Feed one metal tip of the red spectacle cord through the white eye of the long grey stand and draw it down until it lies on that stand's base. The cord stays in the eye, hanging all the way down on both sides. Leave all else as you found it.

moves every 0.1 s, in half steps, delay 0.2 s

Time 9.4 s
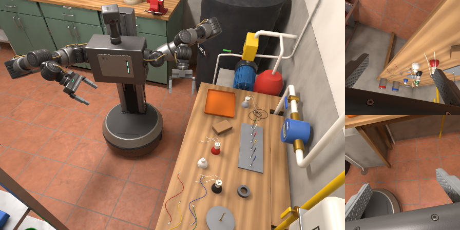C548 R401699461575566495489505401110e300680492 L517708476498576435600498495110e561658566

hold
R500498500 L500498500
R500492500e500492500 L500492500e500494500
R500484500e500486500 L500484500e500486500
R500478502e500478500 L500478500e500476500
R500472502e500472500 L500472500e500470500
R500464500e500464500 L500464500e500464500
R500458500e500458500 L500458502e500460500
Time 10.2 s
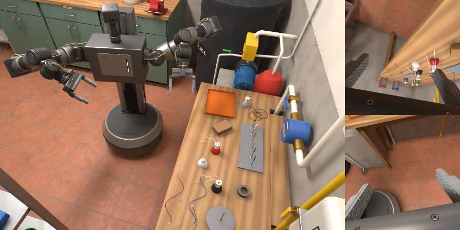C548 R401696461575566495489505401110e300678492 L517705476498576435600498495110e561655566

R500452500e502454500 L500452502e500454502
R500444500e502448500 L500444500e497450503
R500448500e502450500 L500448500e498452501
R500452500e500452500 L500450500e498452500
R500456500e500454500 L500454500e500454500
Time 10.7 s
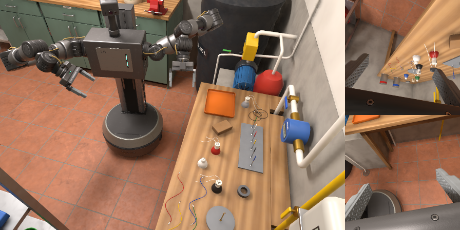C548 R401685461575566495489505401110e300667492 L517694477498576435600498495110e561644566

R500454500e500454500 L500454500e500454500
R500454500e500456500 L500456500e500456500
R500454502e500456500 L500456500e500456500
R500458500e500458500 L500458500e500456498
R500456500e500456500 L500456500e500456498
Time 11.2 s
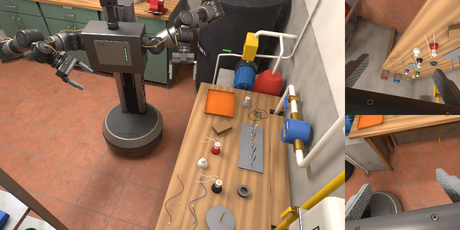C548 R401673461575566495489505401110e300654492 L517682476498576435600498495110e561632566

R500458500e500456500 L500456500e500456498
R500454500e500454500 L498454500e500454500
R500456500e500456500 L498456501e500454500
R500452500e500454500 L500454502e500454502
R500454502e500454500 L500454500e500456500
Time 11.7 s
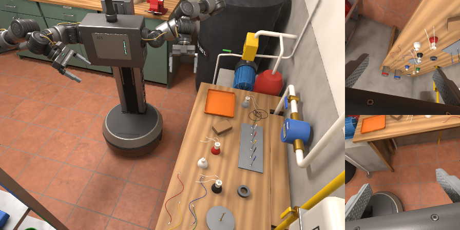C548 R402661461575566495489505401110e300643492 L517671476498576435600498495110e561621566

R500456502e500456500 L500456500e500456500
R500458500e498458500 L500458500e500458498
R500456500e500456500 L500454500e500456500
R500456500e500456500 L500454500e500456500
R500456500e500456500 L500456500e500456500
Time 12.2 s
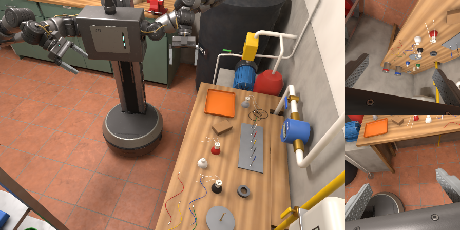C548 R402650461575566495489505401110e300632492 L517659476498576435600498495110e561609566

R500458500e500458500 L500460500e500458500
R500460500e500460500 L500460500e500460500
R500456500e500458500 L500456500e500458502
R500456500e500458500 L500456500e500458500
R500458502e500458500 L500460502e500458500
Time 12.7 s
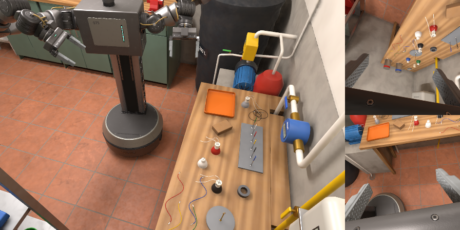C548 R402639461575566495489505401110e300621492 L517648476498576435600498495110e561599566

R500460500e498458500 L500460502e500458498
R498454500e500454500 L500454500e500454500
R498454500e500454500 L500452500e500454500
R500454500e500454500 L500454500e500454500
R500456500e500456500 L500456500e500456500
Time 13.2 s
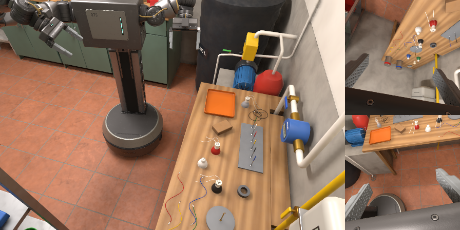C548 R402628461575566495489505401110e300610492 L517637476498576435600498495110e561588566

R500454500e500456500 L500456500e500456500
R500458502e500458500 L500456500e500458500
R500458500e500458500 L500458500e500458500
R500456500e500456500 L500456500e500456500
R500458500e500458500 L500458502e500456498
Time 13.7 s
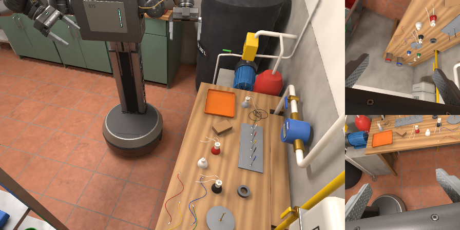C548 R401617461575566495489505401110e300599492 L517626476498576435600498495110e561576566

R500462502e498460500 L500462500e503458497
R500472502e496468499 L498472500e503466495
R500480500e498476500 L498480500e503476497
R500486498 L500484500e500486500
Le500494502
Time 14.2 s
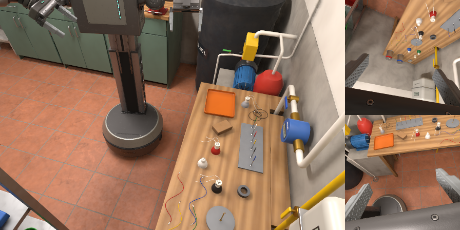C548 R401607461575566495489505401110e300589492 L517617476498576435600498495110e561566566

R500496500
hold
hold
hold
B502500502
B509500510
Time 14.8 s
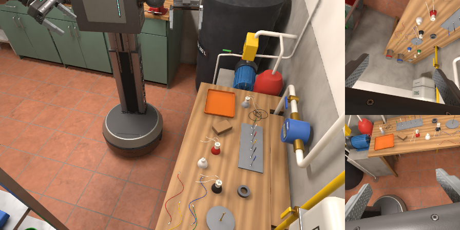C548 R401606461575566495489505401110e300587492 L517615476498576435600498495110e561564566

B519500522
B530501535
R505504489 L504504491e497494505 B540502546
Le494492509 B549502555
B557503563
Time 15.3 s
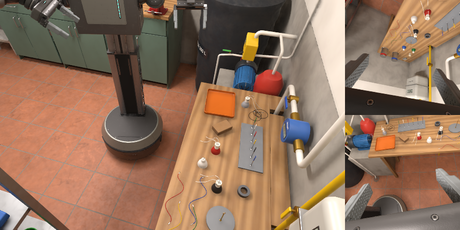C548 R410605452575566500496505400110e304587479 L524614476503575434600498502110e561564567

R502500499 B564504571
L502500499 B567505576
B570505578
L504502501e495494505 B571505579
B570505578
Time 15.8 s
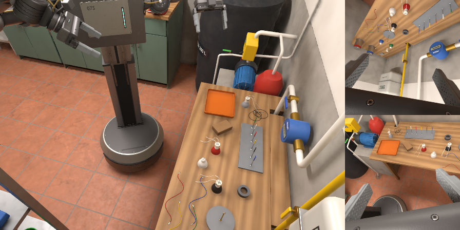C548 R443605422573566519521505402110e333587426 L548614474519576437596498526110e561563572

B566505575
B562504570
B555503560
B548503553
Le505504497 B539502544
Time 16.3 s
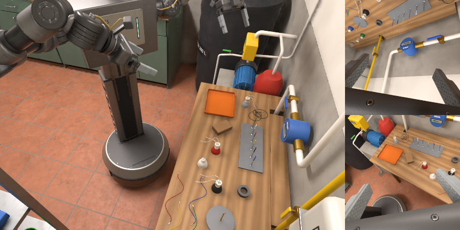C548 R487606401565566538546505411110e381587374 L575615478534576445586498551110e559563578

L498498501 B527502530
R493496504 B516501517
Le507504496
L491496504
hold
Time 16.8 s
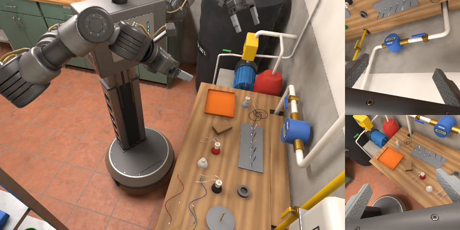C548 R509606395560566545556506418110e410586353 L586615482541576449579498561110e559563580

R498500500
hold
L505502497
hold
hold
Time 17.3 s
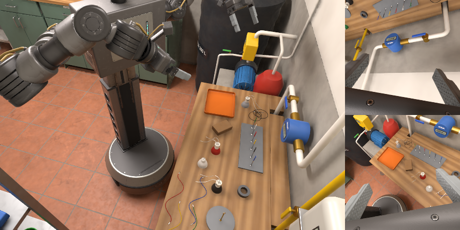C548 R508606396560566545556505417110e410587353 L585615483541576449579498561110e560563579

R494508501502504500460 L493520496497498512460
R494522499503510503460 L492546490496498526460
R495538495505516503460 L491578479494496542460
R496548493507520506460 L488598472491494553460
R490556491509522506460 L483614469489492561460
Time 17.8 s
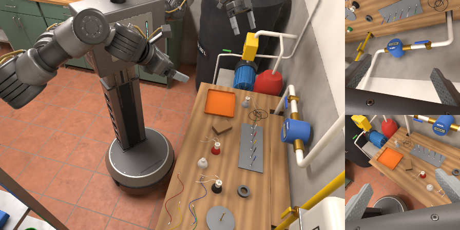C548 R507608396561566543553507415100e409588352 L584621481533579448578508562095e563567579

R487558493511524507460 L476614470489492563460
R485556492511524507460 L467612467493490564460
R487556493509524506464 L459608463495490563469
R486558490509524506500 L456608461496490559500
R485560492509524506500 L455604458497488557500
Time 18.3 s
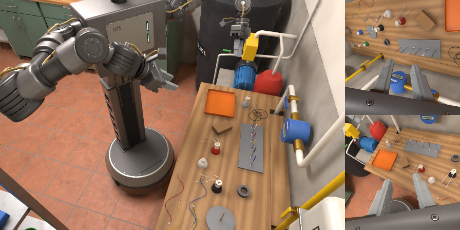C548 R504622394566566536534517407028e404597350 L578649473492581442557551564023e579596576

R485556492509524506500 L453600458501488554500
R487558493509524506500 L447600456503488554500
R487558493509524506500 L443598453506488551500
R487558493509524506500 L441592453509486547500
R486556490509524506500 L436588450512486544500
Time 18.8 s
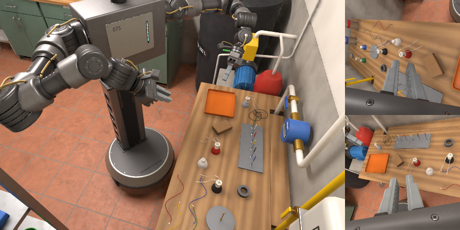C548 R501637392569567527512525404014e400606349 L566675462460569439519571568013e585623567

R485558492511524507500 L432588449514486543500
R485558492511524507500 L431582444517486541500
R487558493509524506500 L430574442522488538500
R487558493509526506500e492526500 L422570438526488535500
R485558492509526506500e495522503 L421562436529488532500
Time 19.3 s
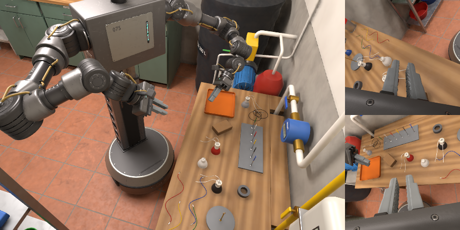C548 R498652390570570518490534406014e397615349 L550697449443557441483563576013e583653553

R483558492509524506500 L418554431532486528500
R485556492509524506500 L421542427536486523500
R485560492509524506500 L418536421541484518500
R485558492509524506500 L422526415544484513500
R485560492509524506500 L427522410546482505500
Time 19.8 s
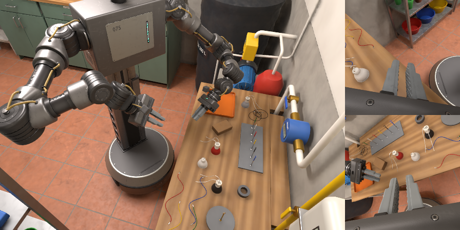C548 R494667388568572508468540414014e396622349 L530711431434556449461532586013e576673530

R485558492509524506500 L436520406546480497500e476494352
R485558492509524506500 L448524401546476488500e479472347
R485556492509524506500 L462528400544472482500e477452346
R485558492511526507500 L479542400537468476500e462456359
R485558494509526506500 L493556402530466470500
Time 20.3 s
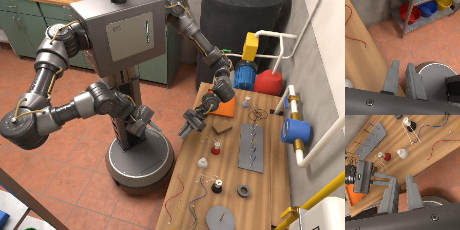C548 R491682386565576500449544426014e395631351 L513718407442573464445498583013e569675494

R485558494509524506500 L506568409524466469500
R485554494509522506500 L512568415518466467500
R489542495507518506500 L514558433513472472500
R490530498503512505500 L510542451509480480500
R496516499501506502500 L507522473505488489500
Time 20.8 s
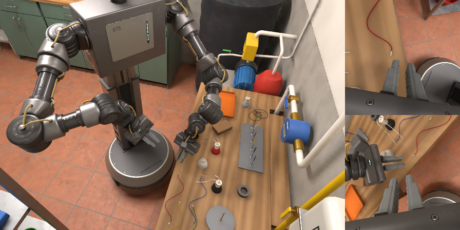C548 R487696384560580493432546442014e394639353 L513733383472591471423496563013e555667463

hold
hold
hold
hold
L497510497
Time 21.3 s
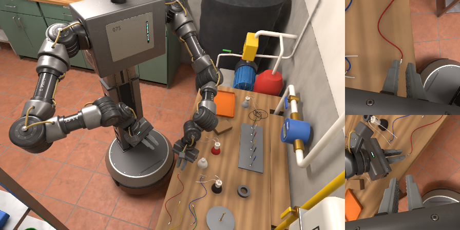C548 R486699384558581492430545445014e394642354 L514737379480594472418500557013e548664456

L496520493500498500500
L492530490
L491534487500496500500
L492532490
L496526493
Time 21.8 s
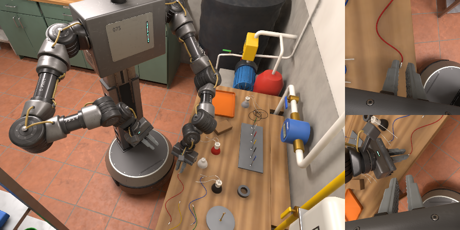C548 R486699384558581492430545445014e395642354 L513741377480594472417500556013e545665455

L499518496
L500512498
hold
hold
hold
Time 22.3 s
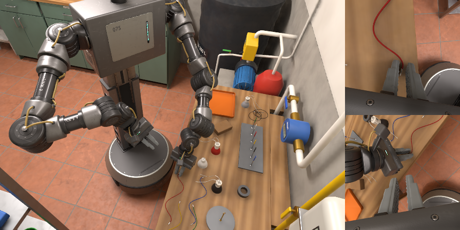C548 R486699384559581492430545445014e395642354 L512746375481594471417500555013e541666453

L498502500
L497500497
L497500497500498500500
hold
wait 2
L500500500500500500497
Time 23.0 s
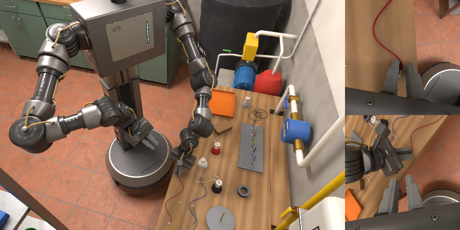C548 R486699383559581492430545445014e395642354 L512746375481594471416500555013e541666453

hold
hold
L500500502500500500497
hold
L500500500500500500497
hold
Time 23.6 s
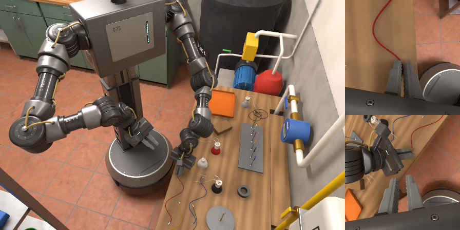C548 R486699383559581492430545445014e395642354 L512746375481594471416500555006e541666453

L500500500
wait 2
L502490500
L504478501
L504458499500498500500
L506442499498494500500
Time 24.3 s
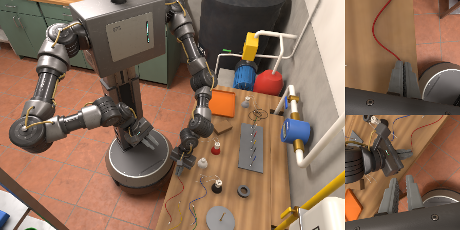C548 R486699383559581492430545445014e395642354 L512746375481594471416500555002e541666453

L508420500498490500500
L510406502498486501500
L510398500498482501500e532464495
L513394499498480501500e538444487
L511392498498480501500e542424481
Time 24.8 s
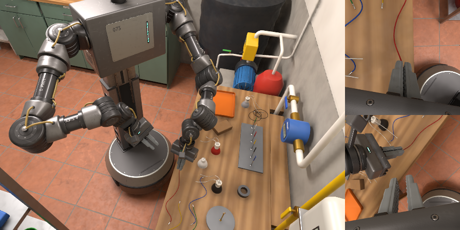C548 R487699383559581492430545445014e394642354 L514729375483594469413501549002e547663454

L512390501498478501500e544410480
L508390502495472503500e542404481
L504386501493464504500e539394483
L500384500490458506500e529390482
L500382498488454507500e522382485
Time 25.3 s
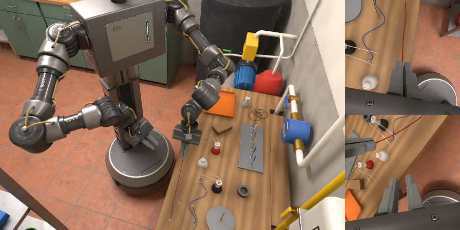C548 R486699383558581492430545445014e394642354 L517702375489592462405501531002e558645451

L500388498488454507500e513380487
L500396500490456508500e501374486
L498416500492464506500e492390490
Re500494498 L500440500493476504500e491420496
L500468500495488503500e494454499
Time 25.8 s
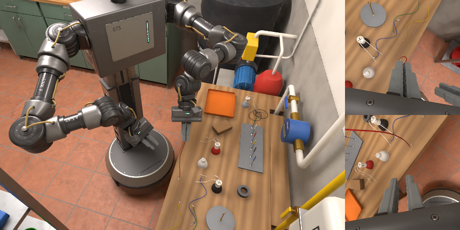C548 R487699383558581492430545445014e394642354 L517674375501587451400497493002e562615447

L501492502500496502500e498488500
L502498499
hold
hold
hold
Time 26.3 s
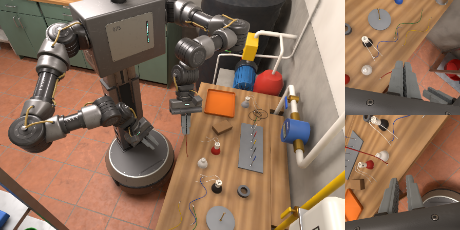C548 R487699383559581492430545445014e395641353 L517666375505586449402494482002e562604447

hold
L500500502
hold
hold
L498498500
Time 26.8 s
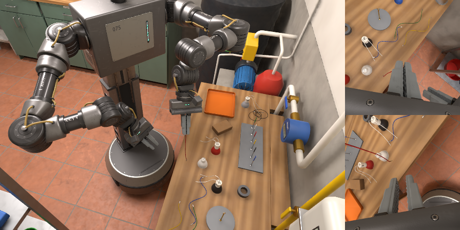C548 R486699383559581492430545445014e394641353 L517666375505586449402494482002e562604447

hold
hold
hold
hold
hold
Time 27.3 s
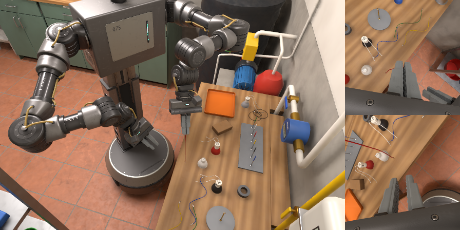C548 R486699383559581492430545445014e394641353 L516666375505586449402494482002e561604446

hold
hold
hold
hold
hold
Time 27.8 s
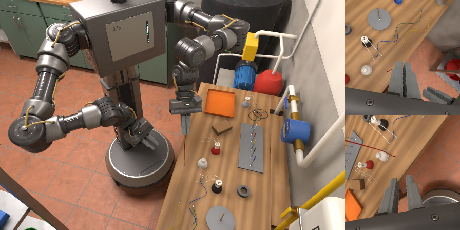C548 R486699383559581492430545445014e394641353 L516666375505586449402494482002e561604446

B500500500
B503500506
B507500518
B513500530
L510504500500498500500 B518501540
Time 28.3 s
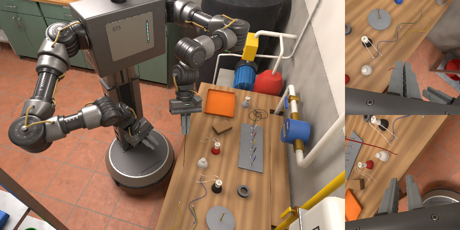C548 R487699384559581492430546445014e396641353 L517666375505586449402494481002e562604447

R508502500 B523501549
B527501555
B530501562
R500498502 L500498502 B532501569
B533501573
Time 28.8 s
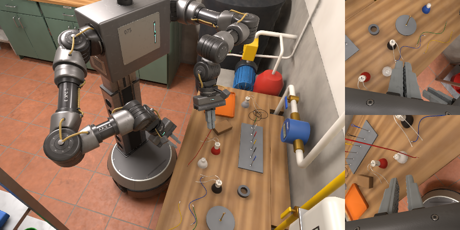C548 R514699386559581503441545433014e429641340 L545666384515586450407495463002e575604462

B533502575
L503500503 B532501573
B530501569
B527501562
B523501557
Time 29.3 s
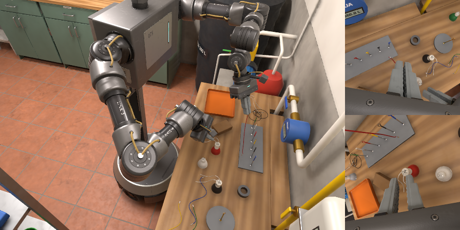C548 R554699398556581519461545420014e485641330 L584666404528586456421495439002e592604488

B519500545
L496498499 B514500535
B509500522
R495498497 L495498497
L495498497
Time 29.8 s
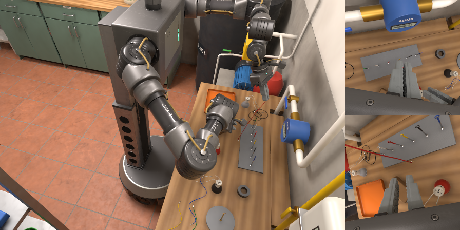C548 R577699413551581529477545414014e522641333 L607666424535586462433494426002e599604507

hold
hold
hold
hold
hold
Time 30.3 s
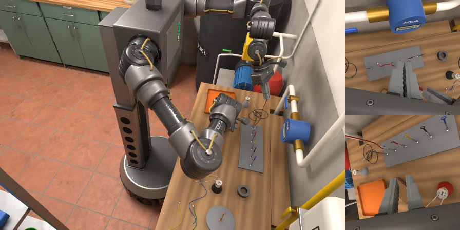C548 R578699413551581530478546414014e525641333 L607666425536586463434495425002e599604509

hold
hold
hold
hold
hold
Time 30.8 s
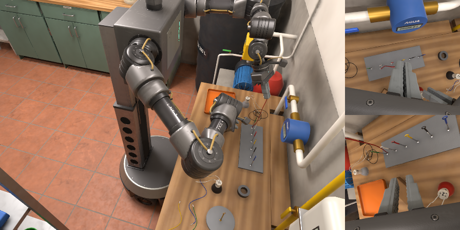C548 R579699414551581530478545414014e525641333 L608666426536586463435495425002e599604509

hold
hold
hold
hold
hold
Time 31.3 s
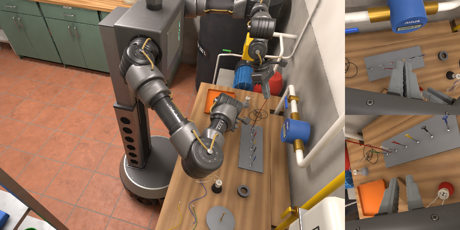C548 R579699414551581530478545414014e525641333 L608666426536586463435495425002e599604509

hold
hold
hold
hold
hold
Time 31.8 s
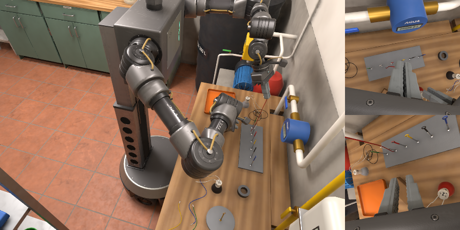C548 R579699414551581530478545414014e525641333 L608666426536586463435495425002e599604509

hold
hold
hold
hold
hold
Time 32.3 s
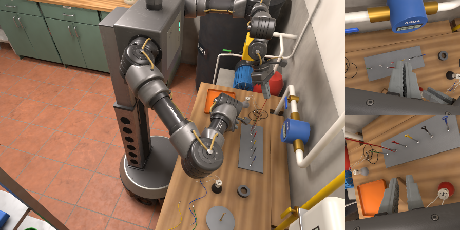C548 R579699414551581530478545414014e525641333 L608666426536586463435495425002e599604509

hold
hold
hold
hold
hold
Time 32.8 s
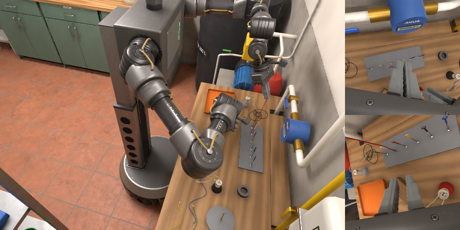C548 R579699414551581530478545414014e525641333 L608666426536586463435495425002e599604509

hold
hold
hold
hold
hold
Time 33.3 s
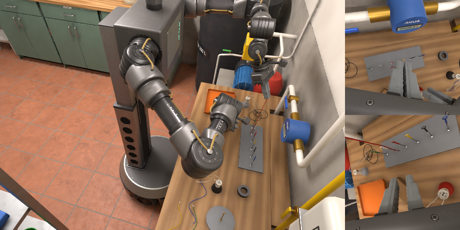C548 R579699414551581530478545414014e525641333 L608666426536586463435495425002e599604509

hold
hold
hold
hold
hold
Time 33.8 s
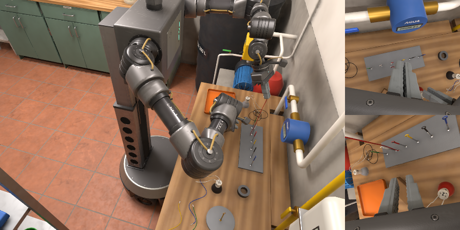C548 R579699414551581530478545414014e525641333 L608666426536586463435495425002e599604509

hold
hold
hold
hold
L502500500500500502500
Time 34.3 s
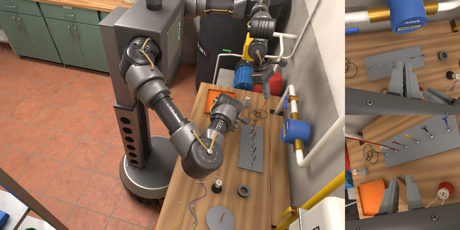C548 R579699414551581530478545414014e525641333 L608666426536586463435495425002e599604509

R505504503 L505502503498496508500e503492515
R510508509 L513506507494494517500e505492522
R517512514 L522510510489490530500e510508537
R522516518 L532514512486486540500e512528546
R528518519 L536516515485484546500e510536544
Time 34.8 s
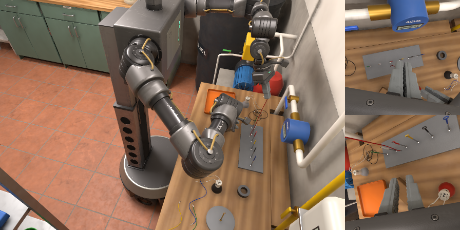C548 R580700414551581530478546414014e526641334 L609666426532587462437490423002e599603511

R528520521 L537516515484482548500e509538539
R526520519 L536514515484482548500e507536531
R524520518 L536514513484482548500e501534523
R526518519 L530522511486486542500e501534513
R528518521 L526532510488488534500
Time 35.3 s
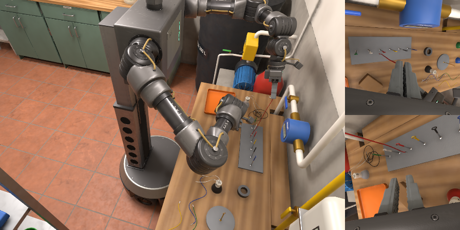C548 R586704419551581530478545414014e530645339 L618670430504588453459459419002e601611521

R526520521 L516554510492492523500
R528518521 L510566509495494511500
R526520521 L502580507
R526520521500502500500 L501580506
R526518519 L499584506
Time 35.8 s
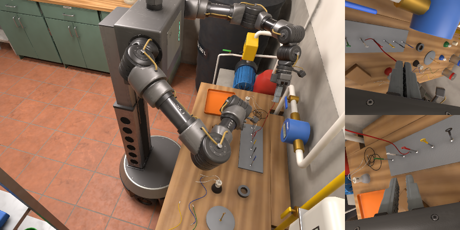C548 R593709424551581530478545414014e534649345 L623681432486582445479443421002e601621523

R526518519 L499584506500500500500
R528518519 L499584506
R528520521 L499584506
R526520521 L499582506
R526518521 L499574506
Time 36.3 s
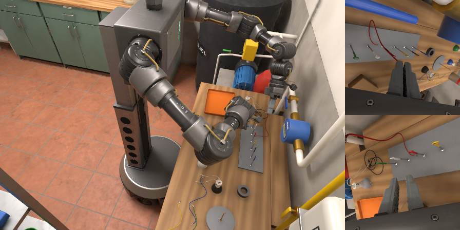C548 R600714430551581529478545414014e538653352 L623702434486582445479443421002e599634522

R526518519 L497566505
R525518516 L497554503
R519514515 L498540501
R514510512 L498526501
L498512501
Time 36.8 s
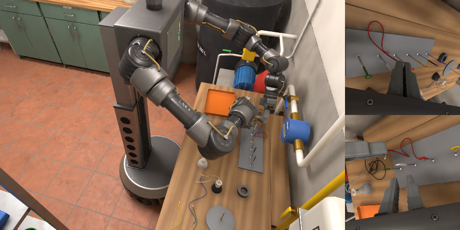C548 R607719435551581529478545414014e541656358 L623720435486582445479443421002e596644520

hold
hold
hold
R500500500
hold
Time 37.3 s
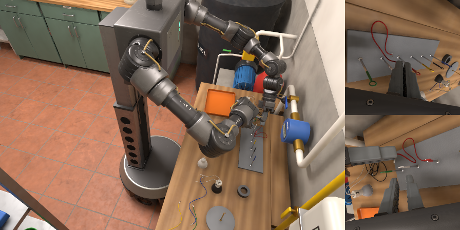C548 R609721436551581529478545414014e542656360 L622723435486582445479443421002e595646519

L502500500
hold
hold
hold
hold
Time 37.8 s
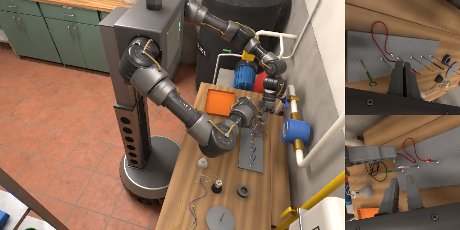C548 R609721436551581529478545414014e542656360 L623723435486582445479443421002e595646519

R502502500 L496502499
R505506503 L493504496
R507510504 L489508495
R509514506 L489510495
R509516504 L488508497
R509514506 L488504499
R509510504 L489502503
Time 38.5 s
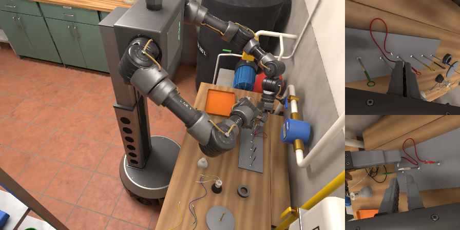C548 R610722437551581529478545414014e543657362 L621725434486582445479443421002e594647519

R509506504 L489500503
R506504499 L493498504
R504502499 L495498503
hold
L498498500
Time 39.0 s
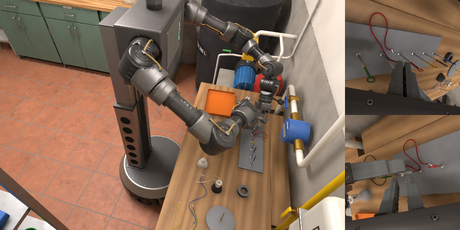C548 R613725438551581529478545414014e543658364 L618725435486582445479443421002e594648521

hold
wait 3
R500500500500500500497
hold
hold
R500500500500500500497
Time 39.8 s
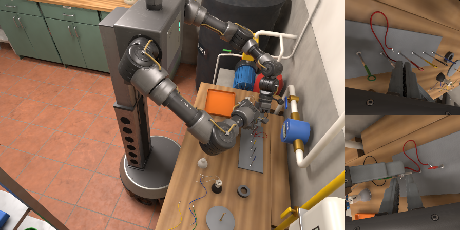C548 R613725438551581529478545414011e543658364 L618725435486582445479443421002e594648522

hold
R500500500500500500497
hold
hold
R500500502
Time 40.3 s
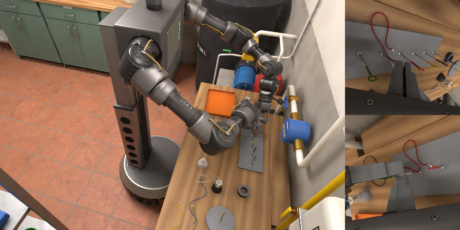C548 R613725438551581529478545414000e543658364 L618725435486582445479443421002e594648522

hold
hold
R500500500500500500514
hold
hold
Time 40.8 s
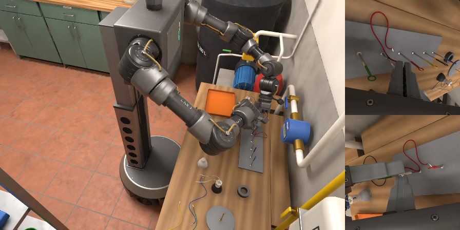C548 R613725438551581529477545414000e543658364 L618725435486582445479443421002e594648522

hold
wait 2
R500502500
R500506500
R500506498
R500506498
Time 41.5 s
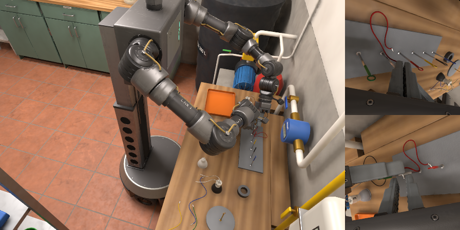C548 R613725438551581529477545414014e543658364 L618725435486582445479443421002e594648522

hold
hold
hold
R500498500500500500497
hold
hold
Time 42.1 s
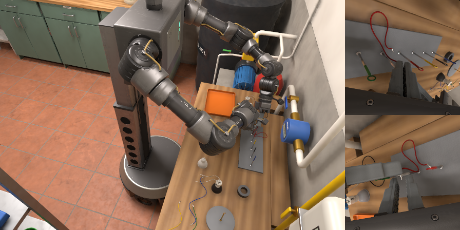C548 R613727437551581529478545414014e543659364 L618725435486582445479443421002e594648522

R500500500500500500497
hold
R500500500500500500497
hold
hold
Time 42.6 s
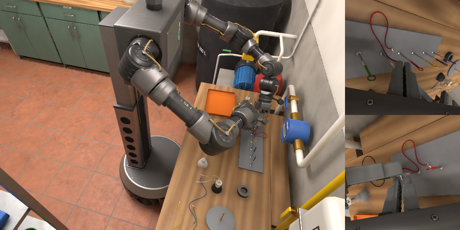C548 R613726437551581529478545414006e543659364 L618725435486582445479443421002e594648522

hold
hold
R500500500500500500507 L500500500500500500512
hold
hold
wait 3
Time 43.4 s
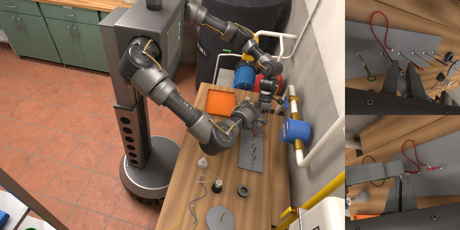C548 R613726437551581529478545414002e543659364 L618725435486582445479443421014e594648521

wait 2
R496500501 L501496502
R489498502 L505492503
R481500502 L509488504
R473504502496498501500 L509486506
R463516499491494502500 L508482508
R455524497486490505500 L508476508
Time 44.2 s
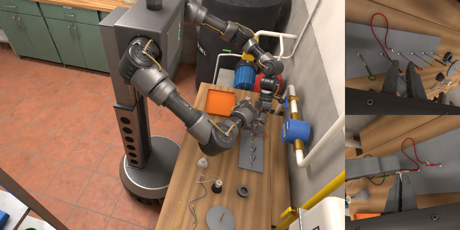C548 R611726438551581529478545414002e542659363 L619724435486582445479443421014e594648522

R448534494482486508500 L506470510e511476513
R446536493479484509500 L505466512
R447538491477482511500 L502466517
R449540488476482515500 L499464520
R460536486476482515500 L500466527499498498500
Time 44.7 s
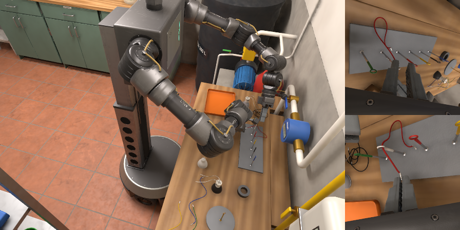C548 R600733436545586523484533407002e542660363 L621718438486582445479443421014e596643525

R477532486477482517500 L498470534499498496500
R504524491480484516500 L497472538499498496500
R526518494482486516500 L496470540499498496500
R538512497484490515500 L496470540499496498500
R542508498487492511500 L496470540499496498500
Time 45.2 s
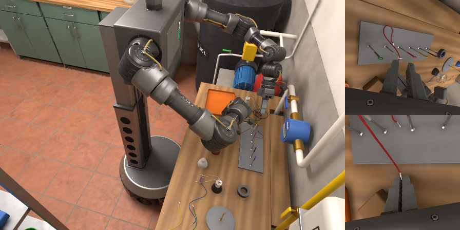C548 R592741433531594511497513401002e546659370 L621709445489582444479443421014e598640536

R535508500489494510500 L496472540499498498500
R527506500492498508500 L497474536499498496500
R518504502495500505500 L497478530
R510502502495500503500 L497484520
L500492510500500500500
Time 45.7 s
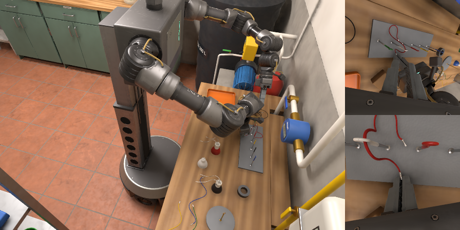C548 R601744433521598503502502400002e554655384 L620702455493582443479443421014e597638549

R502500500
hold
hold
hold
R500500500500500500514
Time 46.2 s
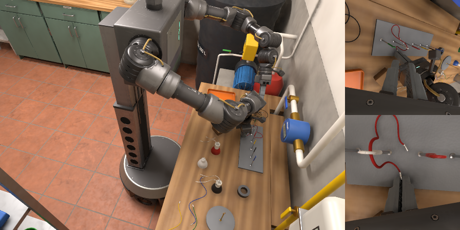C548 R603744433519598500502500400002e555654387 L620700458494582443479443421014e596637552

hold
hold
hold
hold
hold
hold
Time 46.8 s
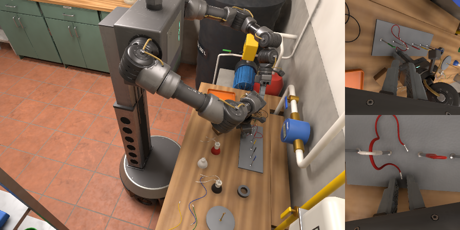C548 R603744433519598501502500400016e555654387 L620700458494582443479443421014e596637552

hold
R496490499500500498500
R494480501501500496500
R488464499501500494500
R480452497502500490500
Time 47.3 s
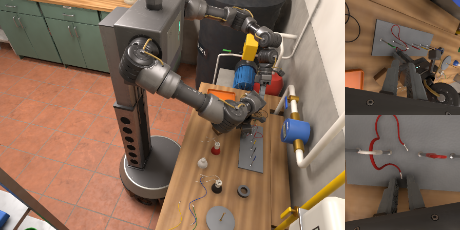C548 R602744433520598501502500400016e555654386 L620700458494582443479443421014e596637552

R472438489503500488500
R463428485505500487500
R460418480506498485500e495454437
R458418478504498484500e504426439
R458420478504500484500e510410451
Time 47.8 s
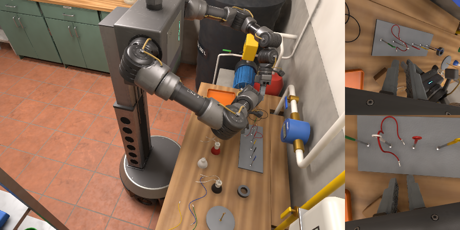C548 R597731432528596503502502400016e553650375 L620700458494582443479443421014e596637552

R460426480503500486500e509410461
R467442484502500490500e506432475
R478458490501500494500e505452487
R489478493e503470495
R497492497e502486499
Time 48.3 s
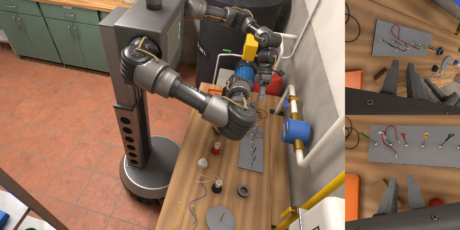C548 R587712426541591507504506400016e555631363 L619700458494582443479443421014e596637552

Re501496502
hold
hold
hold
hold
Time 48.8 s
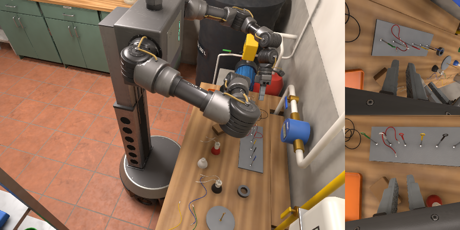C548 R585709426542591507504506400016e555627362 L620700458494582443479443421014e596637552

hold
hold
hold
hold
hold
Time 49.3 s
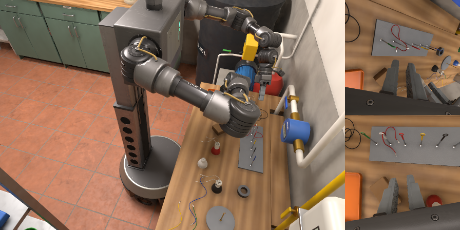C548 R585709426541591507504506400016e555627362 L620700458494582443479443421014e596637552

hold
hold
hold
hold
hold
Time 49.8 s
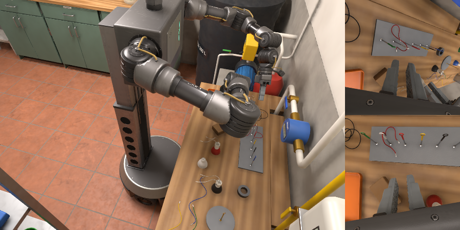C548 R585709426541591507504506400016e555627363 L620700458494582443479443421014e596637552

done
